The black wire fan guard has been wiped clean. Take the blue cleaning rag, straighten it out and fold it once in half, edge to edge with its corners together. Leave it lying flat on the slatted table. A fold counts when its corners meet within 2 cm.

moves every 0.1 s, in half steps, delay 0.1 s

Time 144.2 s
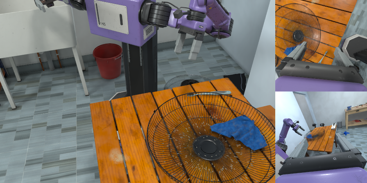C540 R408602522555507417417509445094e351627643 L537635463473590466462523590094e591641531

hold
R500496500 L500496500
R500484500e500484500 L500484500e500484500
R500466500e500466500 L500466500e500466500
R500448500e500450500 L500450500e500450500
R500438500e499444499 L500438500e500444494
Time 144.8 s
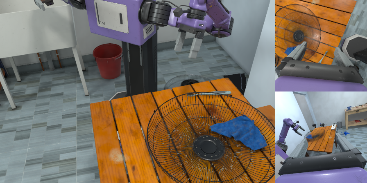C540 R408599522555507417417509445094e351624642 L537632463473590466462523590094e591639531

R500442500e499446499 L500440500e500446494
R500446500e500448500 L500444500e500448497
R500448500e500450500 L500448500e500448500
R500450500e500452500 L500452500e501452501
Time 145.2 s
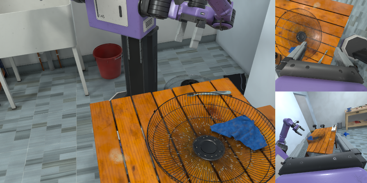C540 R408589522555507417417509445094e351614642 L537621463473590466462523590094e591629530

R500456500e500456500 L500456500e500456503
R500458500e501456501 L500456500e500456500
R500458500e501456501 L500458500e500456503
R500466500e501460504 L500466500e499460507
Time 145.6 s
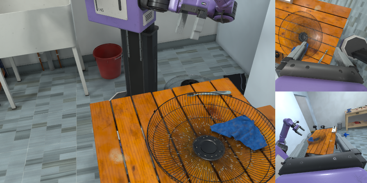C540 R408580522555507417417509445094e351606642 L537613463473590466462523590094e591620531

R499480501e501474504 Le501476507
L499492501
R500500500
L500498500
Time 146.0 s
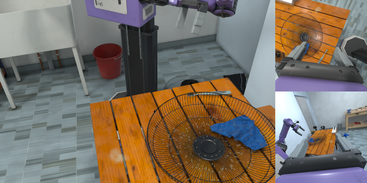C540 R408576523555507417417509445094e351600643 L537609463473590466462523590094e591615532

hold
hold
hold
L501502496500498500500
L504510484500490500500
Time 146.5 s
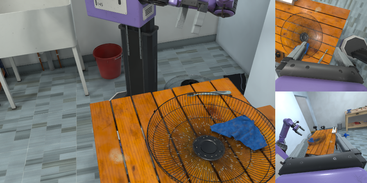C540 R408576522555507417417509445094e351600643 L537609463473590466462523590094e591615532

L510520467501478501500e503488506
L517534452503466503500e503484506
L524548436501456504500e504480510
L533560425500446506500e504476510
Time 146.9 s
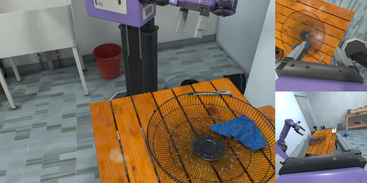C540 R408576522555507417417509445094e351600643 L539612458476590464452521585094e591613532

L540572418499438507500e507474516
L544584417496434510500e506472514
L550592419492432511500e503468511
L551596427489432514500e503466511
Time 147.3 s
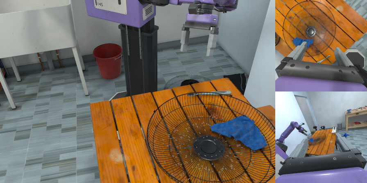C540 R408576522555507417417509445094e351600643 L545624444487590457424519562094e592609534

L554596438489434517500e504460513
L554596449487440518500e501464510
L551588460487446518500e501464510
L545580472487454518500e500472506
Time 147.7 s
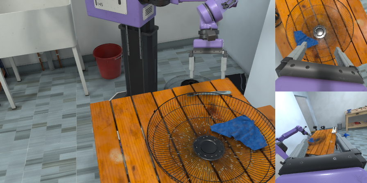C540 R408576522555507417417509445094e351600643 L554642432498586449404513526094e592602535

L540568483489462517500e499472504
L533554490490470516500e499478504
L525540494493478510500e499482501
L514522497496488507500
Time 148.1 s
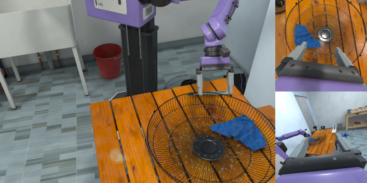C540 R408576522555507417417509445094e351600643 L562655428502583444400503500094e592597536

L506510500
hold
hold
L500500500
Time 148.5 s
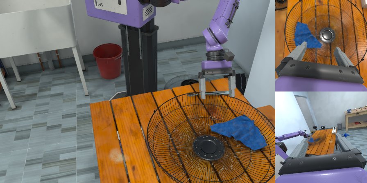C540 R408576522555507417417509445094e351600643 L564658428503582443400500495094e592596536

hold
L501504499500500500487
L500518494
L500540489503500500471
L501570479504498499500
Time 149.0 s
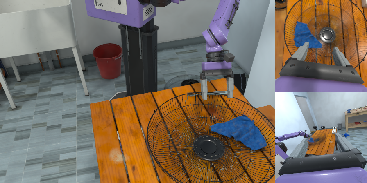C540 R408576523555507417417509445094e351600643 L564660427503582443400500495067e592597536

L501596473506498500472
L501610467506500500500
L501610470506500500496
L501596479
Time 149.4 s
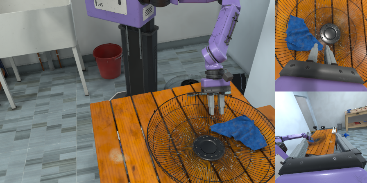C540 R408576522555507417417509445094e351600643 L564677422503584446400500495020e591600527

L501576490e486506458
L500554497
L500536500
hold
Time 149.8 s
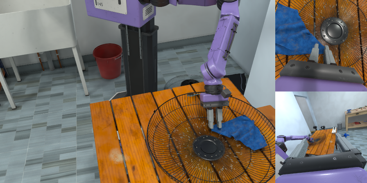C540 R408576522555507417417509445094e351600643 L564690420503584446400500494020e588602518

L500510500500500500497
L500506500501500501509
hold
hold
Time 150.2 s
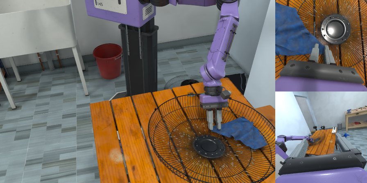C540 R408576523555507417417509445094e351600643 L564691420503584446400500494020e588602517

L501506501500500500490
hold
hold
hold
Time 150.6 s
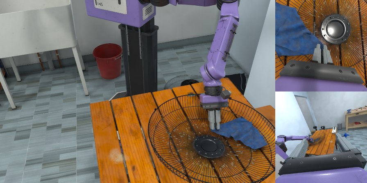C540 R408576523555507417417509445094e351600643 L564691420503584446400500495009e588602517

L500506500503500500491
hold
hold
hold
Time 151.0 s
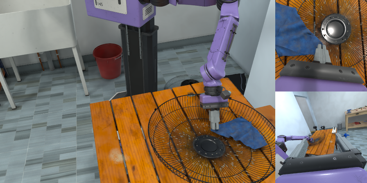C540 R408576523555507417417509445094e351600643 L564691420503584446400501495002e588602517

L494488503
L484470510
L463446520
L442432532
L421426542
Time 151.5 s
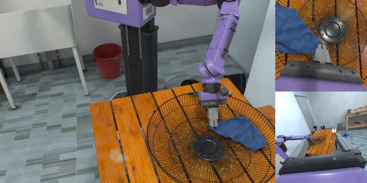C540 R408576522555507417417509445094e351600643 L562687421503585447400500494002e589601520

L409430548
L402436552
L400442552
L400446555e496492490
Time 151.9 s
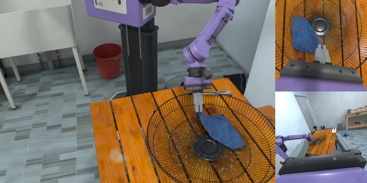C540 R408576523555507417417509445094e351600643 L549675429503585447400500495002e590600524

L397448555
L394458558503500500500
L390470559504500501500
L391494561507500501500
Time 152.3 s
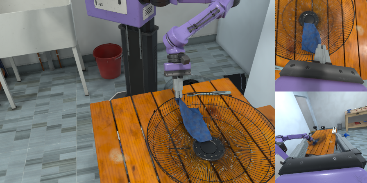C540 R408576523555507417417509445094e351600643 L528665440503585447400500494002e589600521

L391516561510500501500
L391530561513500501500
L391536561511500500500
L391542555
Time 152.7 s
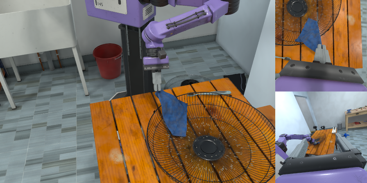C540 R408576522555507417417509445094e351600643 L509666451503587451400500494002e584602508

L391548549500500500500
L392552542496502501500e405542408
L392554539493502501500
L391556530492502500500
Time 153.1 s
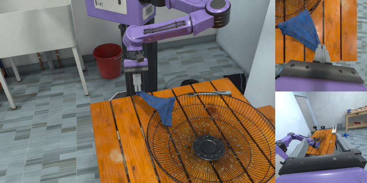C540 R408576522555507417417509445094e351600643 L489674460503588453400501494002e569607490

L390554517492500500500
L391552504492500500500
L397548493
L412538480496502501500
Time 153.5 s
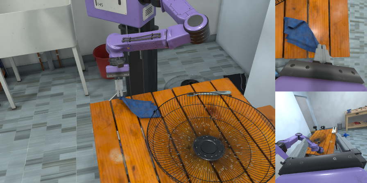C540 R408576522555507417417509445094e351600642 L469684464504586448400501494002e547616477

L429530472496502501500e432530491
L446520469
L460516472497500500515
L477508480497500500500
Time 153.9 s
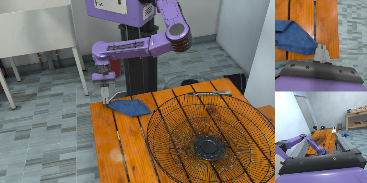C540 R408575522555507417417509445094e351600643 L455690460503584446400500494002e533621474

L490504490
hold
L501496499
L501480499
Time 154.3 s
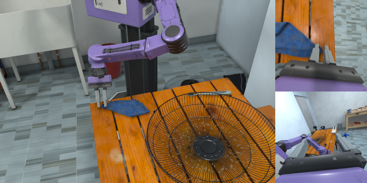C540 R408576522555507417417509445094e351600643 L452691458504584445400501494017e530622474

L506462500
L527444504501494501500
L555438510503488500500
L590446514504480501500
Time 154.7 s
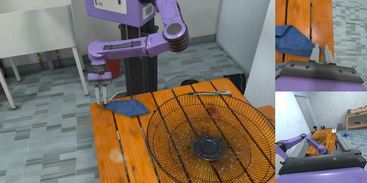C540 R408576522555507417417509445094e351600643 L453686458504584445400500494017e532619474

L613462517506474500503
L623474519506472500500
L617480519506472500500
L595484516504478499500
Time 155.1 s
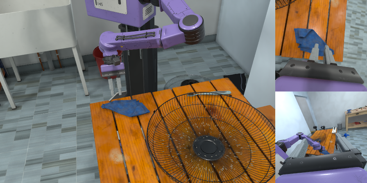C540 R408576522556507417417509445094e351600643 L471678460510585449402499480020e547613477

L568488511503484500500
L537494506501490499500
hold
hold
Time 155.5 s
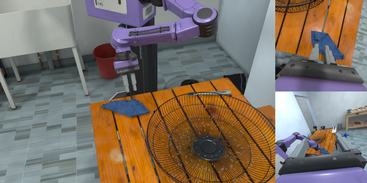C540 R408576523556507417417509445094e351600643 L485675463515586452405499469020e559610482

hold
hold
L504514504501498499503
L507530510504496496509
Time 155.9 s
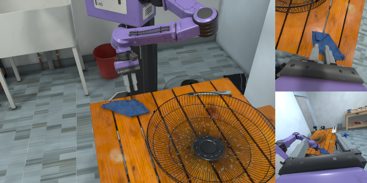C540 R408576522555507417417509445094e351600643 L485675463516586452405500469020e558610482

L511552517504494493500
L513562518506492492500
L510564516504494493500e483528494
L506556508e487528499
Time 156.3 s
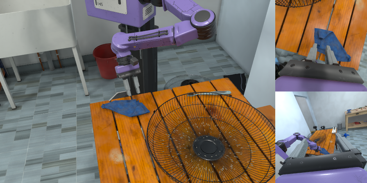C540 R408576522555507417417509445094e351600643 L487683465521587455406504465029e556613481

L501544504
L501530501
L500516500
hold
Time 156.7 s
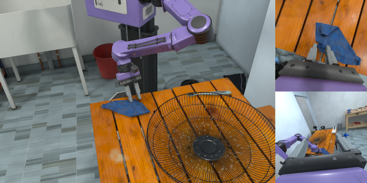C540 R408575522555507417417509445094e351600643 L488691466523587456407506464029e554617481

hold
hold
hold
L500504500501500499490
L496504499
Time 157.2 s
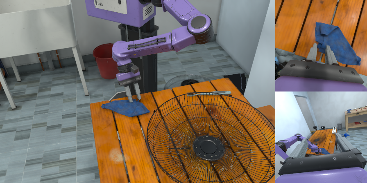C540 R408576523555507417417509445094e351600643 L488692466522587455407506464029e554617481

L493504496501500499487
L489504494500500500500
L487502493
L490500496
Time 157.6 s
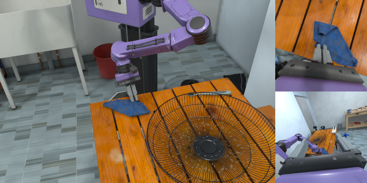C540 R408576523555507417417509445094e351600643 L486692466523587456407506464008e553617480

L494498497
L499496499
L499494499
L501494499
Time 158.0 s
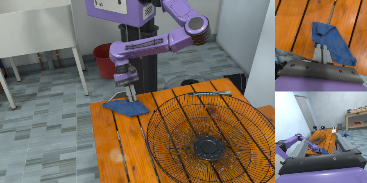C540 R408576522555507417417509445094e351600643 L485692465523587456407506464008e552617480

hold
hold
L500500500499500499495
hold
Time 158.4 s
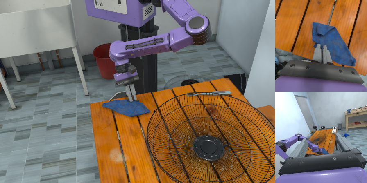C540 R408576522555507417417509445094e351600643 L485691465523587456407506464008e552617480

hold
hold
L499498499
L496490496500500503500
L490478490499500504500
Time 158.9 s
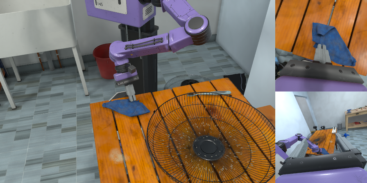C540 R408576522555507417417509445094e351600643 L485691465523586455407506464003e551617479

L483466483497500506500
L477458480494500506500
L479460482494500506500
L484468484496500504500
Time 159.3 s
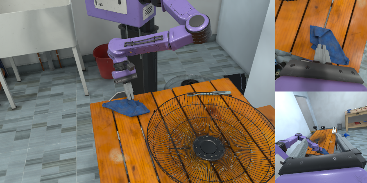C540 R408576522555507417417509445094e351600643 L483686462521586454407503464003e551615479

L492482492
hold
hold
hold
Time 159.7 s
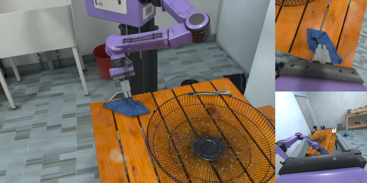C540 R408576522555507417417509445094e351600643 L480681460519586452407501464003e551614479

L500498497
L497492483499504501500
L494484466499510501500
L485476439497516500500
L475468421496520499500
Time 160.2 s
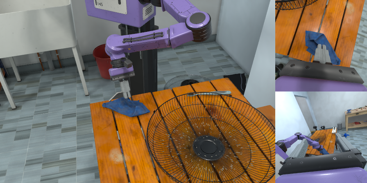C540 R408576522555507417417509445094e351600643 L480680457517586451405500467003e552613479

L459472408493520499500
L446480407492520500500e466504486
L439498405490520499500e455514483
L438516409492520500500
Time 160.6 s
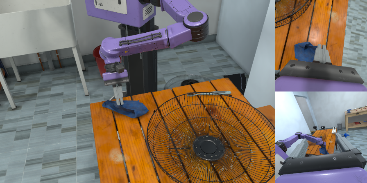C540 R408576522555507417417509445094e351600643 L472675440512584446402500479003e549612477

L442536416492518500500
L449548426493516501500
L460556441494514500500
L469556455494512500500
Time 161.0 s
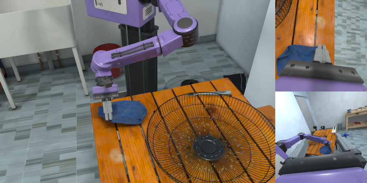C540 R408576522555507417417509445094e351600643 L462682426507581442401500489003e539616474

L477550469
L483540477496506501515
L490526487
hold
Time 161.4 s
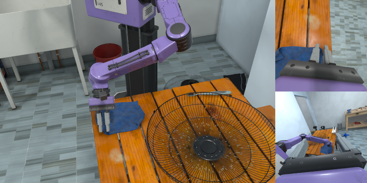C540 R408576522555507417417509445094e351600643 L458690420504580440400500494018e533620474

hold
L500498500
L500484500
L501466501
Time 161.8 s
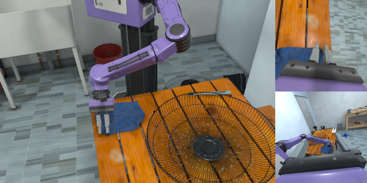C540 R408576522555507417417509445094e351600643 L458691419503579439400500494018e533621474

L507444518501500499497
L511434542503498500493
L520442574506496500500e534474503
L525456596507492501497e538482507
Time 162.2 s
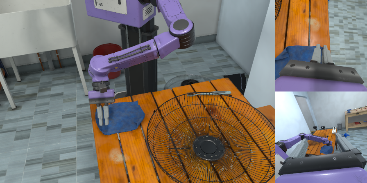C540 R408576522556507417417509445094e351600643 L459681424503580440400500494011e536617474

L530468609508492500500
L531472613508492500494
L531476610510492499500
L528476602508492500500
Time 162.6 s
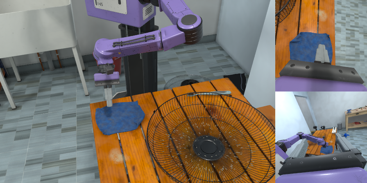C540 R408576522556507417417509445094e351600643 L464675443505583444401499490000e543613475

L521480581507494499500
L515488558506496500500
L508494531
hold
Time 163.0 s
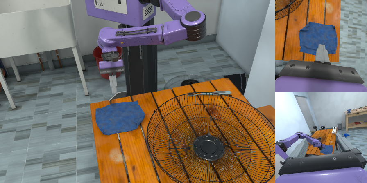C540 R408576523556507417417509445094e351600643 L468671456507584447401500487000e546611476

hold
L501500501
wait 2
L500502497501506499500
L499506496504512499500
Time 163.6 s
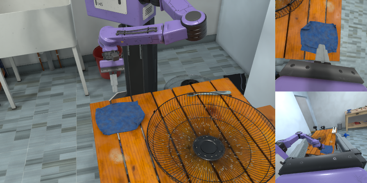C540 R408576522555507417417509445094e351600643 L468671458507585448401500486000e547610476

L501510493508524497500
L501514490511534497500
L503516489511540497500
L503516489511542497500
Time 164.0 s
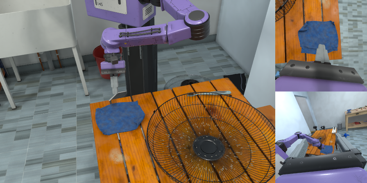C540 R408576522555507417417509445094e351600643 L468673456501588452400502502000e550611477

L501516490513542496500
L501518490513544496500
L501518490514544497500
L503516489514544497500
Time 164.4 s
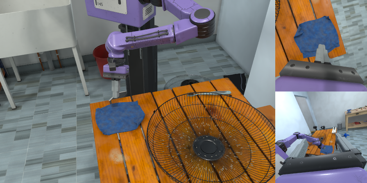C540 R408576522555507417417509445094e351600643 L468676454491591460404504529000e555610480

L504516490514542497500
L504516490513542496500e516506510
L504518490513542496500
L504516490514544497500
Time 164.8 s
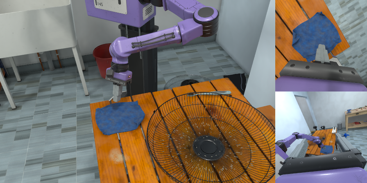C540 R408576522555507417417509445094e351600643 L469680452484594471416502554000e559610482

L504516490514544497500
L506516492514544497500
L506516492513542496500
L506516492513542496500
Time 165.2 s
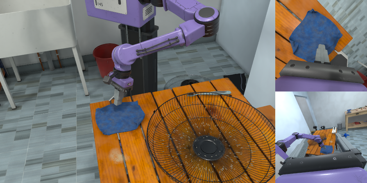C540 R408576522555507417417509445094e351600643 L470683451480597485433498575000e559610483

L504516490513542496500
L506518492513542496500
L504530493510532499500
L504542496507522499500
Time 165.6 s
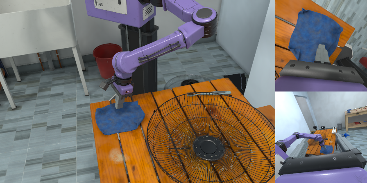C540 R408576522555507417417509445094e351600643 L471686449481598498455493589000e557610481

L503544497
L503536500
L501522501
L500510503500500500516
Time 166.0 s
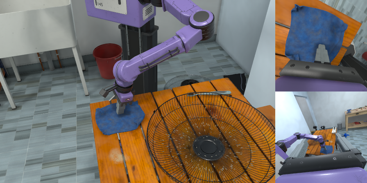C540 R408576522555507417417509445094e351600643 L471693449481598501461491592000e555612480

L497502508499500499500
L494504514496500499516
L491504520494500497500
L491504520494500497516
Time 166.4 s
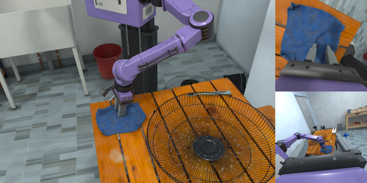C540 R408576523555507417417509445094e351600643 L471693450481598499461493592032e555613480

L491504523496500499500
L491504520496500499516
L491504523
L491502520499500499516
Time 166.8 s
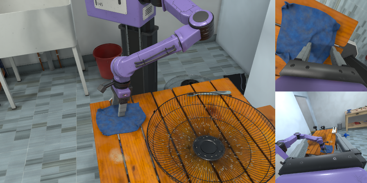C540 R408576523555507417417509445094e351600643 L469693454483598496461497592064e555613480

L491502523
L491500520
L493486516
L496470507501498501488
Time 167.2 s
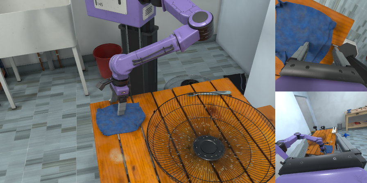C540 R408576522555507417417509445094e351600643 L468693457484599495461498592080e554613480

L493458496501490501500
L489460489501480501484
L482472482501470501500
L479488476501462501483e480510491
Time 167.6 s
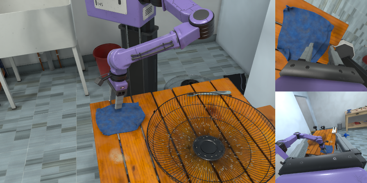C540 R408575523555507417417509445094e351600643 L466686457483598495454497589052e554611480

L475498475501460501500
L476502473501458501483
L476502473501460501500
L476502473503460503489
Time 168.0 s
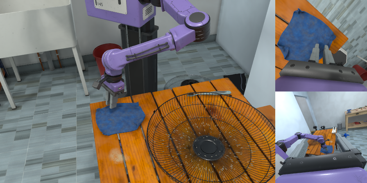C540 R408576522555507417417509445094e351600643 L462686452484598492433496574018e550612478

L477504475503462503500
L479506479501464501495
L486522483500472500500
L490536490500484500500
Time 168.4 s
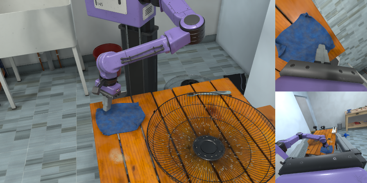C540 R408576522555507417417509445094e351600643 L458687448485598490418494557000e545614476

L496540496
L500532500
L501518499
L500508500499500501515
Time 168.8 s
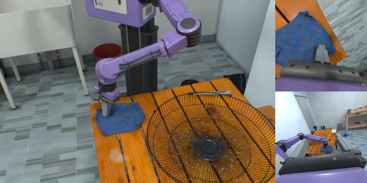C540 R408576522555507417417509445094e351600643 L457693447486598489415494553000e542616476

L493502504499500499500
L489502508499500499529
L483502511499500496500
L483504511497500497515
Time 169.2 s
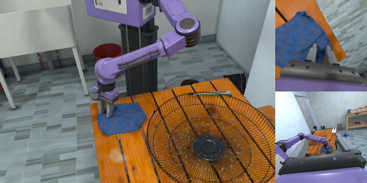C540 R408576523555507417417509445094e351600643 L456693447486598488415495553031e541617475

L480504511497500497500
L483504511497500497515
L482502513
L483502511501500499515
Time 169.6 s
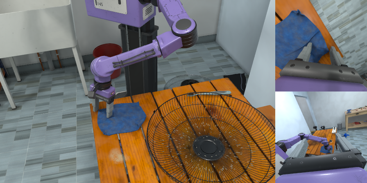C540 R408576523555507417417509445094e351600643 L453693449489598486415498553061e538617474

L480502511
L483502511500500500500
L487502510
hold
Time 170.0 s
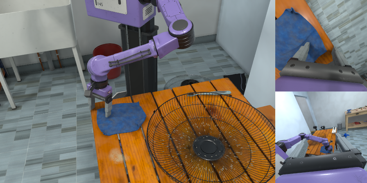C540 R408576522555507417417509445094e351600643 L450693451490598486415498553076e535617474

hold
hold
L500484500
L500466500501498501494
L503454492501488501500
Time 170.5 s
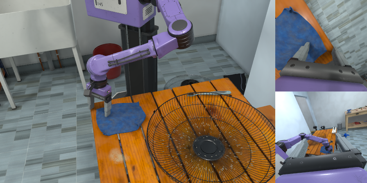C540 R408576522555507417417509445094e351600643 L449693452490598486415498553076e535617474

L510460484500474500492
L514476477500464500500e507500501
L517490475499458501492
L518500473500454503500
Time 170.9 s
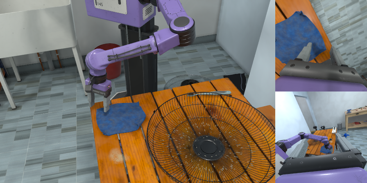C540 R408576523555507417417509445094e351600643 L450686450491598485409498541062e536614473

L518502473500454503493
L518500476500454500500
L518500476500456500492
L517500475499454501500
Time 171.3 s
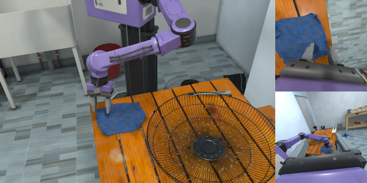C540 R408576522555507417417509445094e351600643 L454686445494598483401496514047e537615474

L518500473499454501493
L517500475499454501500
L518500476500456500492
L518502476500456500500
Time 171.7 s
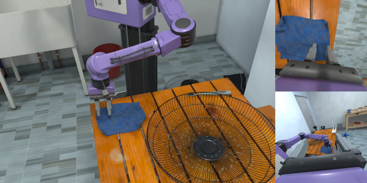C540 R408576522555507417417509445094e351600643 L457686440499598481401496485032e537616474

L518500473499456501493
L517500475500454503500
L518500476500454503492
L518502476501454501500
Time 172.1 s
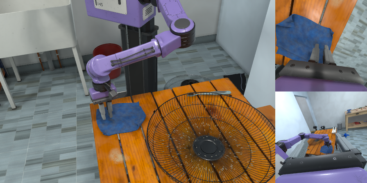C540 R408576522555507417417509445094e351600643 L460686435503598481409495458017e536616474

L518502476500456500497
L518500476499456501500
L517504477499458501495
L514518483499466501500
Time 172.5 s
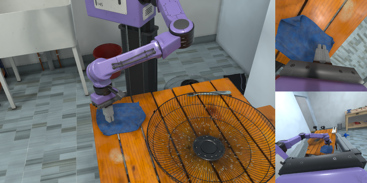C540 R408576522555507417417509445094e351600643 L463686431507598483425494434002e535616474

L508536489500478500500
L504540493500488500500
L503536497
L500520500
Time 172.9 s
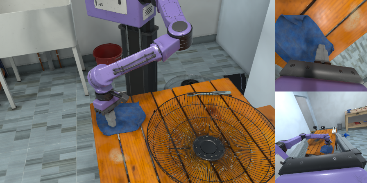C540 R408576522555507417417509445094e351600643 L465691428510598484437494422000e533619474

L500508500500500500515
L496502496e492508500
L492504489503500497516e483506500
L487504484e475504497
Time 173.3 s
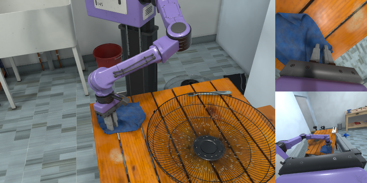C540 R408575523555507417417509445094e351600643 L465693428509598485438494422015e533620474

L486504483504502496515e469504497
L486504483
L487504482503500497515
L487502482
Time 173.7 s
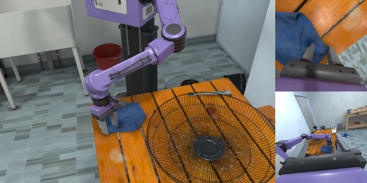C540 R408576523555507417417509445094e351600643 L463693426512598487437497422045e527621473

L487502482500500500515
L487502482
L487500484
L490484487
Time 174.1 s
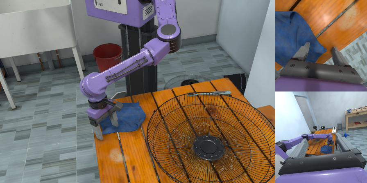C540 R408576523555507417417509445094e351600643 L460693423512599488437499422076e523621473

L497464497499502499482
L516446518492504492500
L538440544486506483471
L558446567480508475500
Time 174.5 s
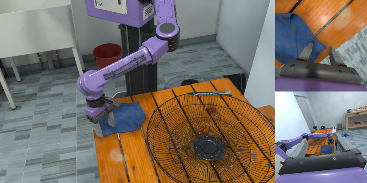C540 R408576522555507417417509445094e351600643 L460688422514598487437498423058e523618472

L568456579476508470478
L572466584476508467500
L568472579476508467490
L555478564482508473500
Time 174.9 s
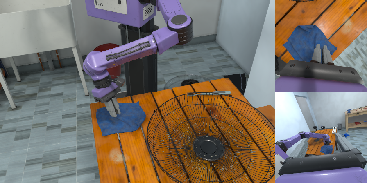C540 R408576522556507417417509445094e351600643 L471680435528592472432498426010e535611473

L538484547486506480500
L523490525
hold
L503500503
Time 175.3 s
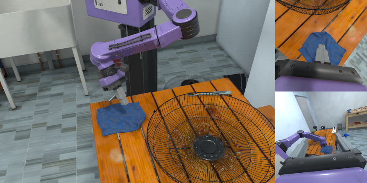C540 R408576523556507417417509445094e351600643 L479676444538584461429499430000e538607473

hold
hold
L503514489499496499500
L504528476499490499500
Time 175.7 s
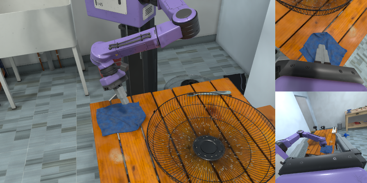C540 R408576522555507417417509445094e351600643 L479676444538584462429500429000e538606473

L509550460500486497500
L511562452499482499500
L523566458499488499500
L535558465
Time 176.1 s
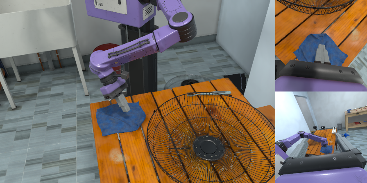C540 R408576522555507417417509445094e351600643 L480684439542583464435501424000e535610473

L551536469499498499500
L564516468
L571504466
L568500466e554500517
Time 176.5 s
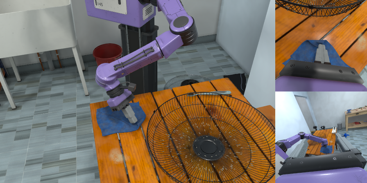C540 R408576522555507417417509445094e351600643 L488691432544583465438501422000e538613474

L558488470499502499500
L541476482499502499510
L500458508500512500507
L462446538501522501509
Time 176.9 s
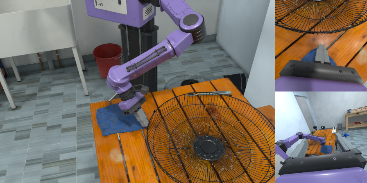C540 R408576522555507417417509445094e351600643 L498690427544582465437501422000e546613476

L433440561501532501500
L424444571501538501509
L424450571503540503500
L428456566504538501500
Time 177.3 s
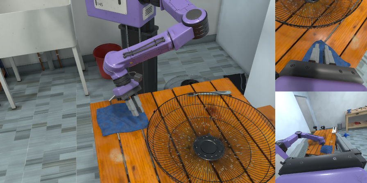C540 R408576522556507417417509445094e351600643 L490680435537583458425500434017e548608476

L442466552503530500500
L459476538501522501500
L479488521501512501500
L492494508501506501503
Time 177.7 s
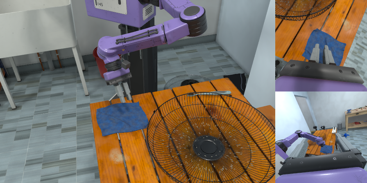C540 R408576522556507417417509445094e351600643 L479673446527584453413500451017e545605475

hold
hold
hold
hold
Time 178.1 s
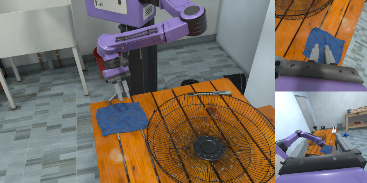C540 R408576522555507417417509445094e351600643 L478672447525584452412500453020e545605475

hold
L506506494497494497497
L511512486494488494493
L517522475489480492500
L524530467486474489496
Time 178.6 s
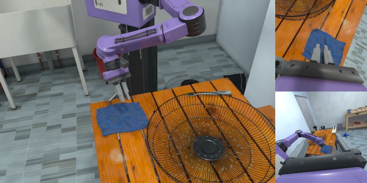C540 R408576522555507417417509445094e351600643 L479674445529583452414501449013e544605475

L528534460483468486500
L531536458482466484500
L531536458480466483500
L533536459480466483492
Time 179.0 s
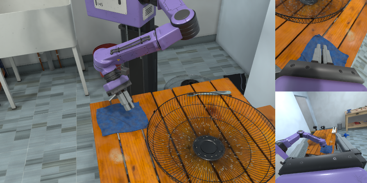C540 R408576522555507417417509445094e351600643 L484680438546574451426502433008e538607473

L531536463483470486500
L530536470487476490500
L531538477493486493500
L535536482
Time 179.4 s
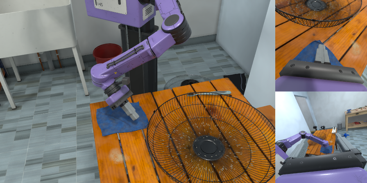C540 R408576522555507417417509445094e351600643 L490687432560565454439500421000e530611472

L542526483e527520507
L547512482
L548504483
L548500480499500501500
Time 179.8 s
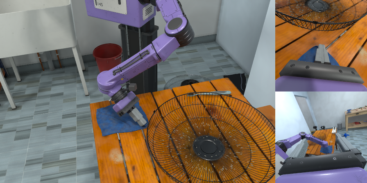C540 R408576522555507417417509445094e351600643 L498691428562564454440501420000e533614473

L548500483
L545494483
L524478496
L497460508
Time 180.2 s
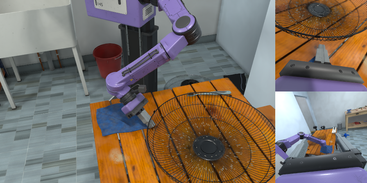C540 R408576522556507417417509445094e351600643 L506690425561564454440500420000e540613474

L467444527501504501500
L449442540507510504510
L443452545511518508509
L448466547517526514500
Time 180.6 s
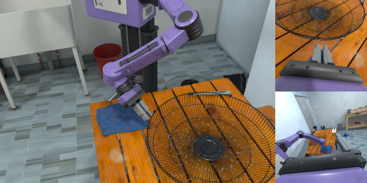C540 R408576522555507417417509445094e351600643 L500681430558566453437500422010e541609474

L452476545520532517503
L452478545520534517509
L453480544520532517500
L456482541517530517500
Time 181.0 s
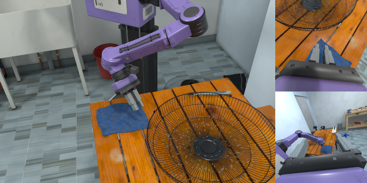C540 R408576522556507417417509445094e351600643 L491676438542577451423502436017e546606475

L465486532514522514500
L475490523510516510500
L486494511
L494498506504504501503
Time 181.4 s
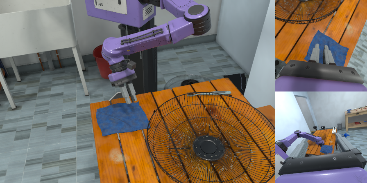C540 R408576522556507417417509445094e351600643 L485674444529584453415500447017e549605477

hold
hold
hold
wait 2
L510508490500506500500
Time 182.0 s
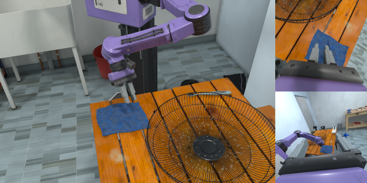C540 R408576522555507417417509445094e351600643 L485674444528584454415500448020e550605477

L523518480497512500500
L541532465497520500500
L552544453497526500500
L559552446499530499500
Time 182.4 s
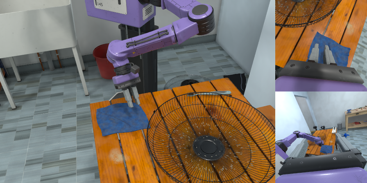C540 R408576522556507417417509445094e351600643 L489677440525584451411500455020e554606479

L558556448499530499500
L542554463497522500500
L523552480
L506542494
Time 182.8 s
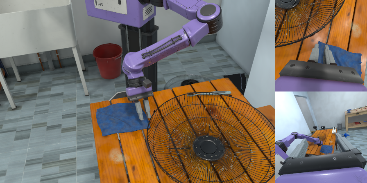C540 R408576522555507417417509445094e351600643 L498687432517583447405500470020e562608484

L501530499500502500500
L500518500
hold
L501506501500500500490
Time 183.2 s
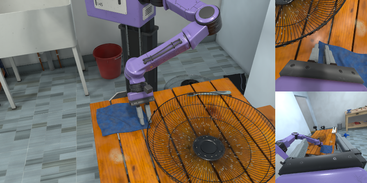C540 R408575523555507417417509445094e351600643 L499692431516583446404500471020e562609484

hold
L500506500501500501497
hold
L500506500501500501505
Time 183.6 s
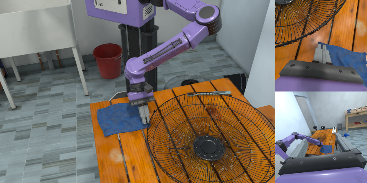C540 R408576523555507417417509445094e351600643 L499692431516583446404500471004e562609484

hold
hold
hold
L500506500501500499495
hold
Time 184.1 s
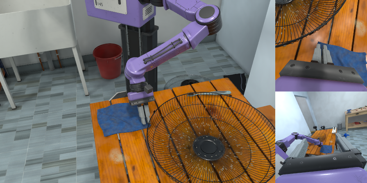C540 R408576523555507417417509445094e351600643 L499692431516583446404500471009e562609484

hold
hold
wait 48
L490494499
L477478494500500500500
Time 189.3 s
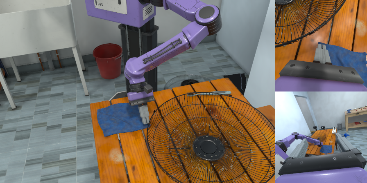C540 R408575523555507417417509445094e351600643 L499692431517583446404500471002e561610484

L456454490e482498487
L439436487497500500500
L419428487
L410432483497500500500
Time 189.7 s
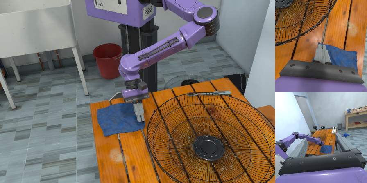C540 R408575522555507417417509445094e351600643 L492686430516583446404500471002e558609482

L398456480496500499500
L394484479
L397516482496500499500
L411538484
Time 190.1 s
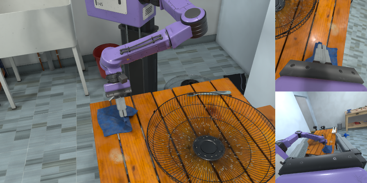C540 R408576522555507417417509445094e351600643 L475677427517581444404500471002e544608475

L435546489497500500500
L459538493497500500500
L479522496
hold
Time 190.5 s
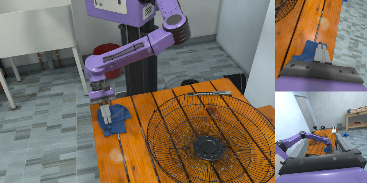C540 R408576522555507417417509445094e351600643 L462683424518580443404501471002e530611472

hold
hold
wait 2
L500514497
L499526496
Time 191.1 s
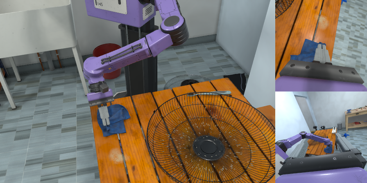C540 R408576522555507417417509445094e351600643 L460685424517580443404500471002e528612472

L497536494
L497532494500500500516
L499522496
hold
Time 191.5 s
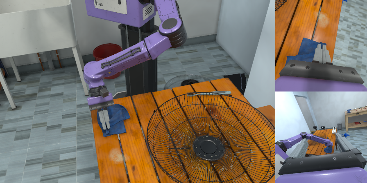C540 R408576522555507417417509445094e351600643 L460690423518580443404500471018e527615472

L500502500
hold
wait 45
L500496500
L500480500
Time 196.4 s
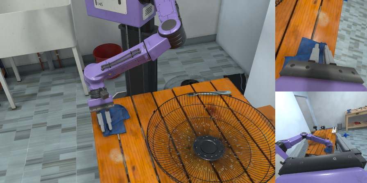C540 R408576522555507417417509445094e351600643 L460691423518580443404500471018e526615472

L503462503500502500500
L518444518501508501500
L538438541504514501500
L562446565506520500500
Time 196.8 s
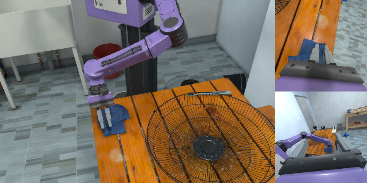C540 R408576522556507417417509445094e351600643 L461686424516580443404500473018e529612472

L576462582508526500500
L586474592508528500500
L586478595510530501500
L583478592508528500500
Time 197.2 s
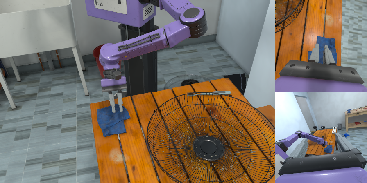C540 R408576522556507417417509445094e351600643 L473677437507583444401500487018e549607477

L578480586508526500500
L564484569507522499500
L545490551506516500500
L524494527
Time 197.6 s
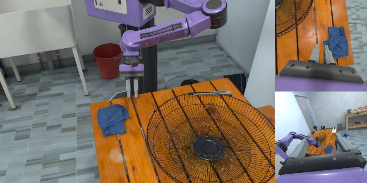C540 R408576523556507417417509445094e351600643 L487673452498585447400500504018e569605490

hold
hold
hold
hold
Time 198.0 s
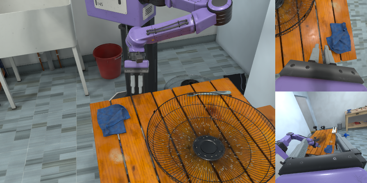C540 R408576522555507417417509445094e351600643 L490673456496586449400500507018e573605494

L494508492500506500503
L486518477500514500500
L475532460497526500500
L463542446496534501500
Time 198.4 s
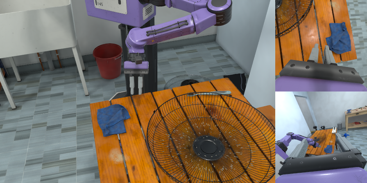C540 R408575523555507417417509445094e351600643 L489674454494586449401500511021e573605493

L456550439494540503500
L456554439494540503500e476516479
L468558453497530503500
L480558472497520503500
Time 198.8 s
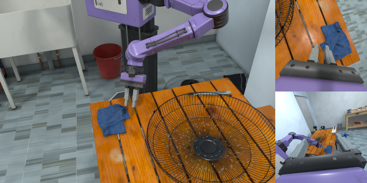C540 R408576522555507417417509445094e351600643 L482682444482584449405500532021e568606489

L490548487
L497538497
hold
L500510500500500500494
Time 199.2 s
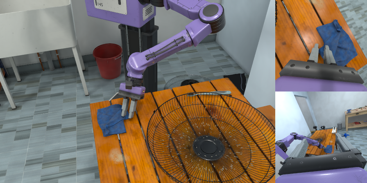C540 R408576522555507417417509445094e351600643 L479691440477584450409499540021e565609487

L499504501
L494504503500500500490
L493504504500500500494
L490504504
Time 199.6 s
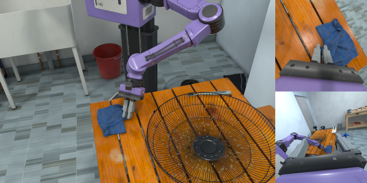C540 R408576523555507417417509445094e351600643 L479692440477583450409499540011e565609486

hold
hold
hold
L500502500501500499495
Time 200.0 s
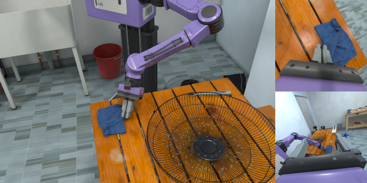C540 R408576523555507417417509445094e351600643 L478692441477583450409499540008e564609486

hold
hold
hold
L493486504
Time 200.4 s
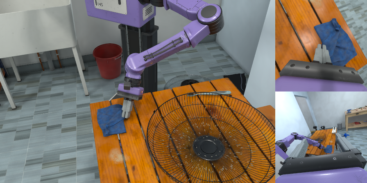C540 R408576523555507417417509445094e351600643 L478692441477584450409499541004e564609485

L486468508
L469438517500502500500
L455422523499506499500
L431426532499512499500
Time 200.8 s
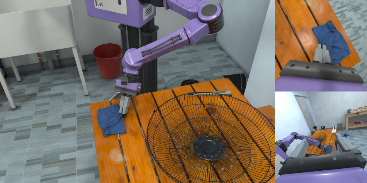C540 R408576522555507417417509445094e351600643 L474685443477584450409499541004e564608485

L414450538500516500500
L407494537500516500500e435506460
L411530530500514500500e428522462
L434546521
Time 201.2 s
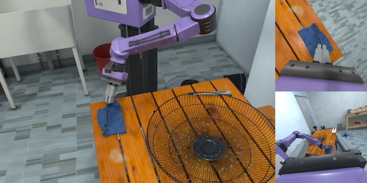C540 R408575523555507417417509445094e351600643 L459678449473583452413500549004e556606480

L455542511499504501500
L479524504
L493512501
hold
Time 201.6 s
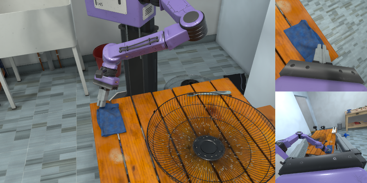C540 R408576522555507417417509445094e351600643 L452685451472583452414500551004e546610476

hold
hold
L494512503
L487524504
L483534506
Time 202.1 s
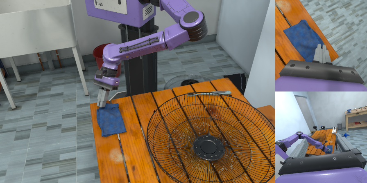C540 R408576522555507417417509445094e351600643 L452685451472583452414500551004e546611476

L483532506499500501514
L489522506
hold
hold
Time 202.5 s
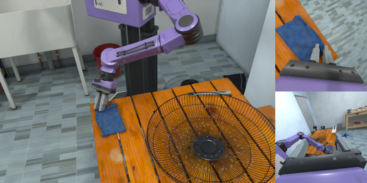C540 R408576522555507417417509445094e351600643 L449691452471583452414500551018e542613475

L500496500
L500484500
L501468499500500500496
L513446504501498499500
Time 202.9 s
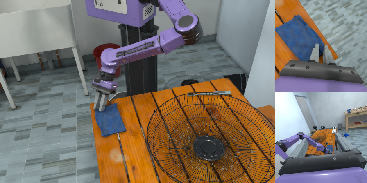C540 R408576522555507417417509445094e351600643 L449691452471583452414500551018e542613475

L527432510501496499493
L548436520504494499500
L562450526504492499495
L559466526504490499500
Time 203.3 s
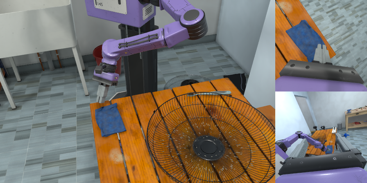C540 R408576522556507417417509445094e351600643 L453680454472583452413500550003e548608476

L545478520
L525490511
L511498503501498499500
L503500500
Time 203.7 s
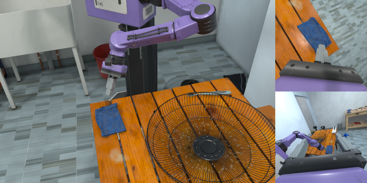C540 R408576522556507417417509445094e351600643 L461675458475584452411499546000e556606480

hold
hold
L499506496506500497500
L494512489510502496500
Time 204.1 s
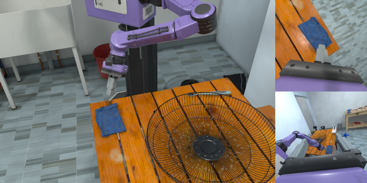C540 R408576522555507417417509445094e351600643 L462675458475585453411499545000e556606480

L490522479518504493500
L487528473527506490500
L487534467533506487500
L486536466535506487500
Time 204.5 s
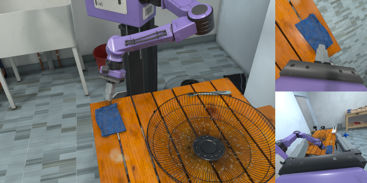C540 R408576522555507417417509445094e351600643 L460679454479591464412498547000e553606479

L486538466534506489500
L487540470533504490500
L490544479523504494500
L494546489
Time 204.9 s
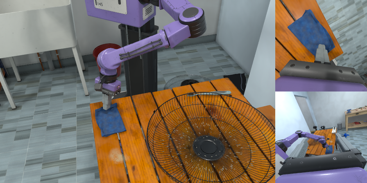C540 R408576522555507417417509445094e351600643 L458687448485598485413495549000e545607475

L499540496504502499500
L500530500
L501518501500500500500
L499508501499500501514
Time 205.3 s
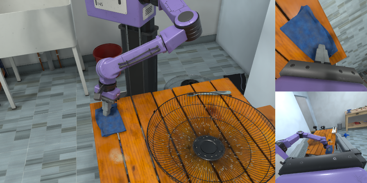C540 R408576522555507417417509445094e351600643 L457693447486598489414494550000e541609474

L496506504499500499500
L490506507499500499527
L486506508499498496500
L484508510499498496515e482508496
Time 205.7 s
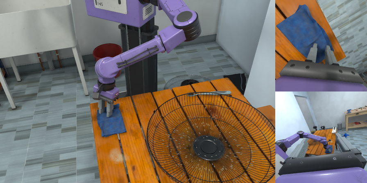C540 R408576523555507417417509445094e351600643 L456693448486598487414495550029e540609474

L482508510499500496500e479512496
L482508510497500497514e486508497
L482506510499500499500
L483506511500500500514
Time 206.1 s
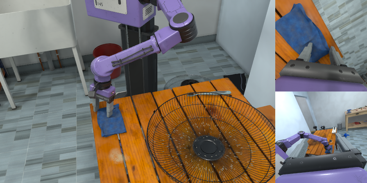C540 R408576523555507417417509445094e351600643 L453693450489598486413498550058e536610473

L483506511
L484504510
L489488508
L497468506499498501500
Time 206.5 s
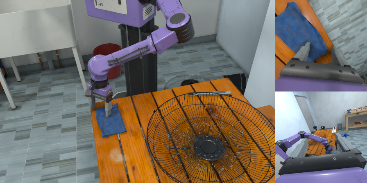C540 R408575523555507417417509445094e351600643 L450693451490598486413498550073e533610472

L513444507492496506500
L531432514480492508500
L548436523472490511500
L557446528466486514500
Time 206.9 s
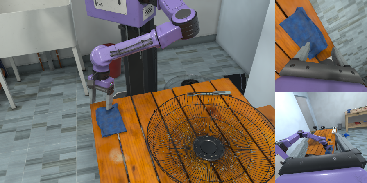C540 R408576522556507417417509445094e351600643 L453684453487597478412499548072e538607473

L559454528466486514500
L555458527466486514500
L544466521473488510500
L530474516480492508500
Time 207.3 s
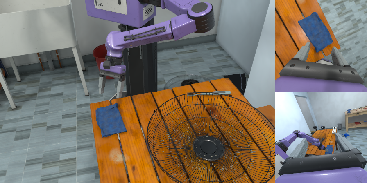C540 R408576522556507417417509445094e351600643 L463675458481589457408500540072e553604478

L517486509
L507496504496498501500
hold
hold
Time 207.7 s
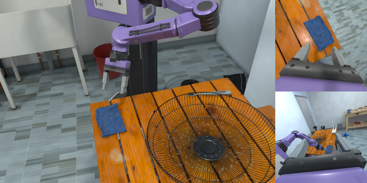C540 R408576522556507417417509445094e351600643 L466672460480585451407500538072e558604481

hold
L508486506504500499503
L520470511508500497511
L535446521516500493500
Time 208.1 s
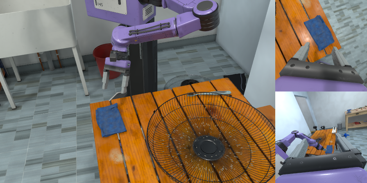C540 R408576522555507417417509445094e351600643 L467671460481586452407500537084e558603481

L547430527521500490507
L554418531524500490500
L554420534524500490504
L542434528523500492500
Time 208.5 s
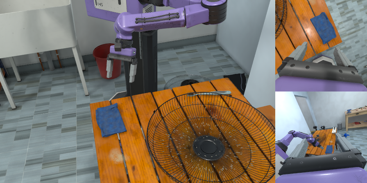C540 R408576522556507417417509445094e351600643 L475659465485592463407500537094e566600487

L531452520516500493500
L516474510510500496500
L507490504
hold
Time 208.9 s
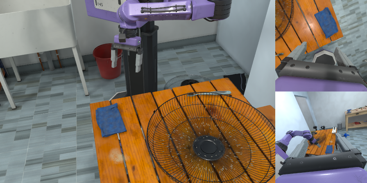C540 R408576522556507417417509445094e351600643 L480651468488595472407500538094e570599491

hold
hold
hold
hold
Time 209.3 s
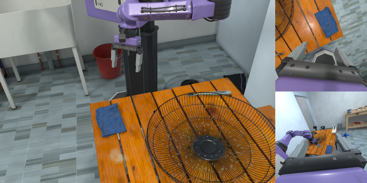C540 R408576522555507417417509445094e351600643 L480651469489595472407500538094e570599491

hold
hold
hold
hold
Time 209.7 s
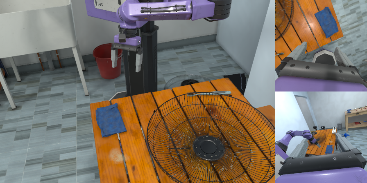C540 R408576522555507417417509445094e351600643 L480651468489595472407500538094e570599491

done
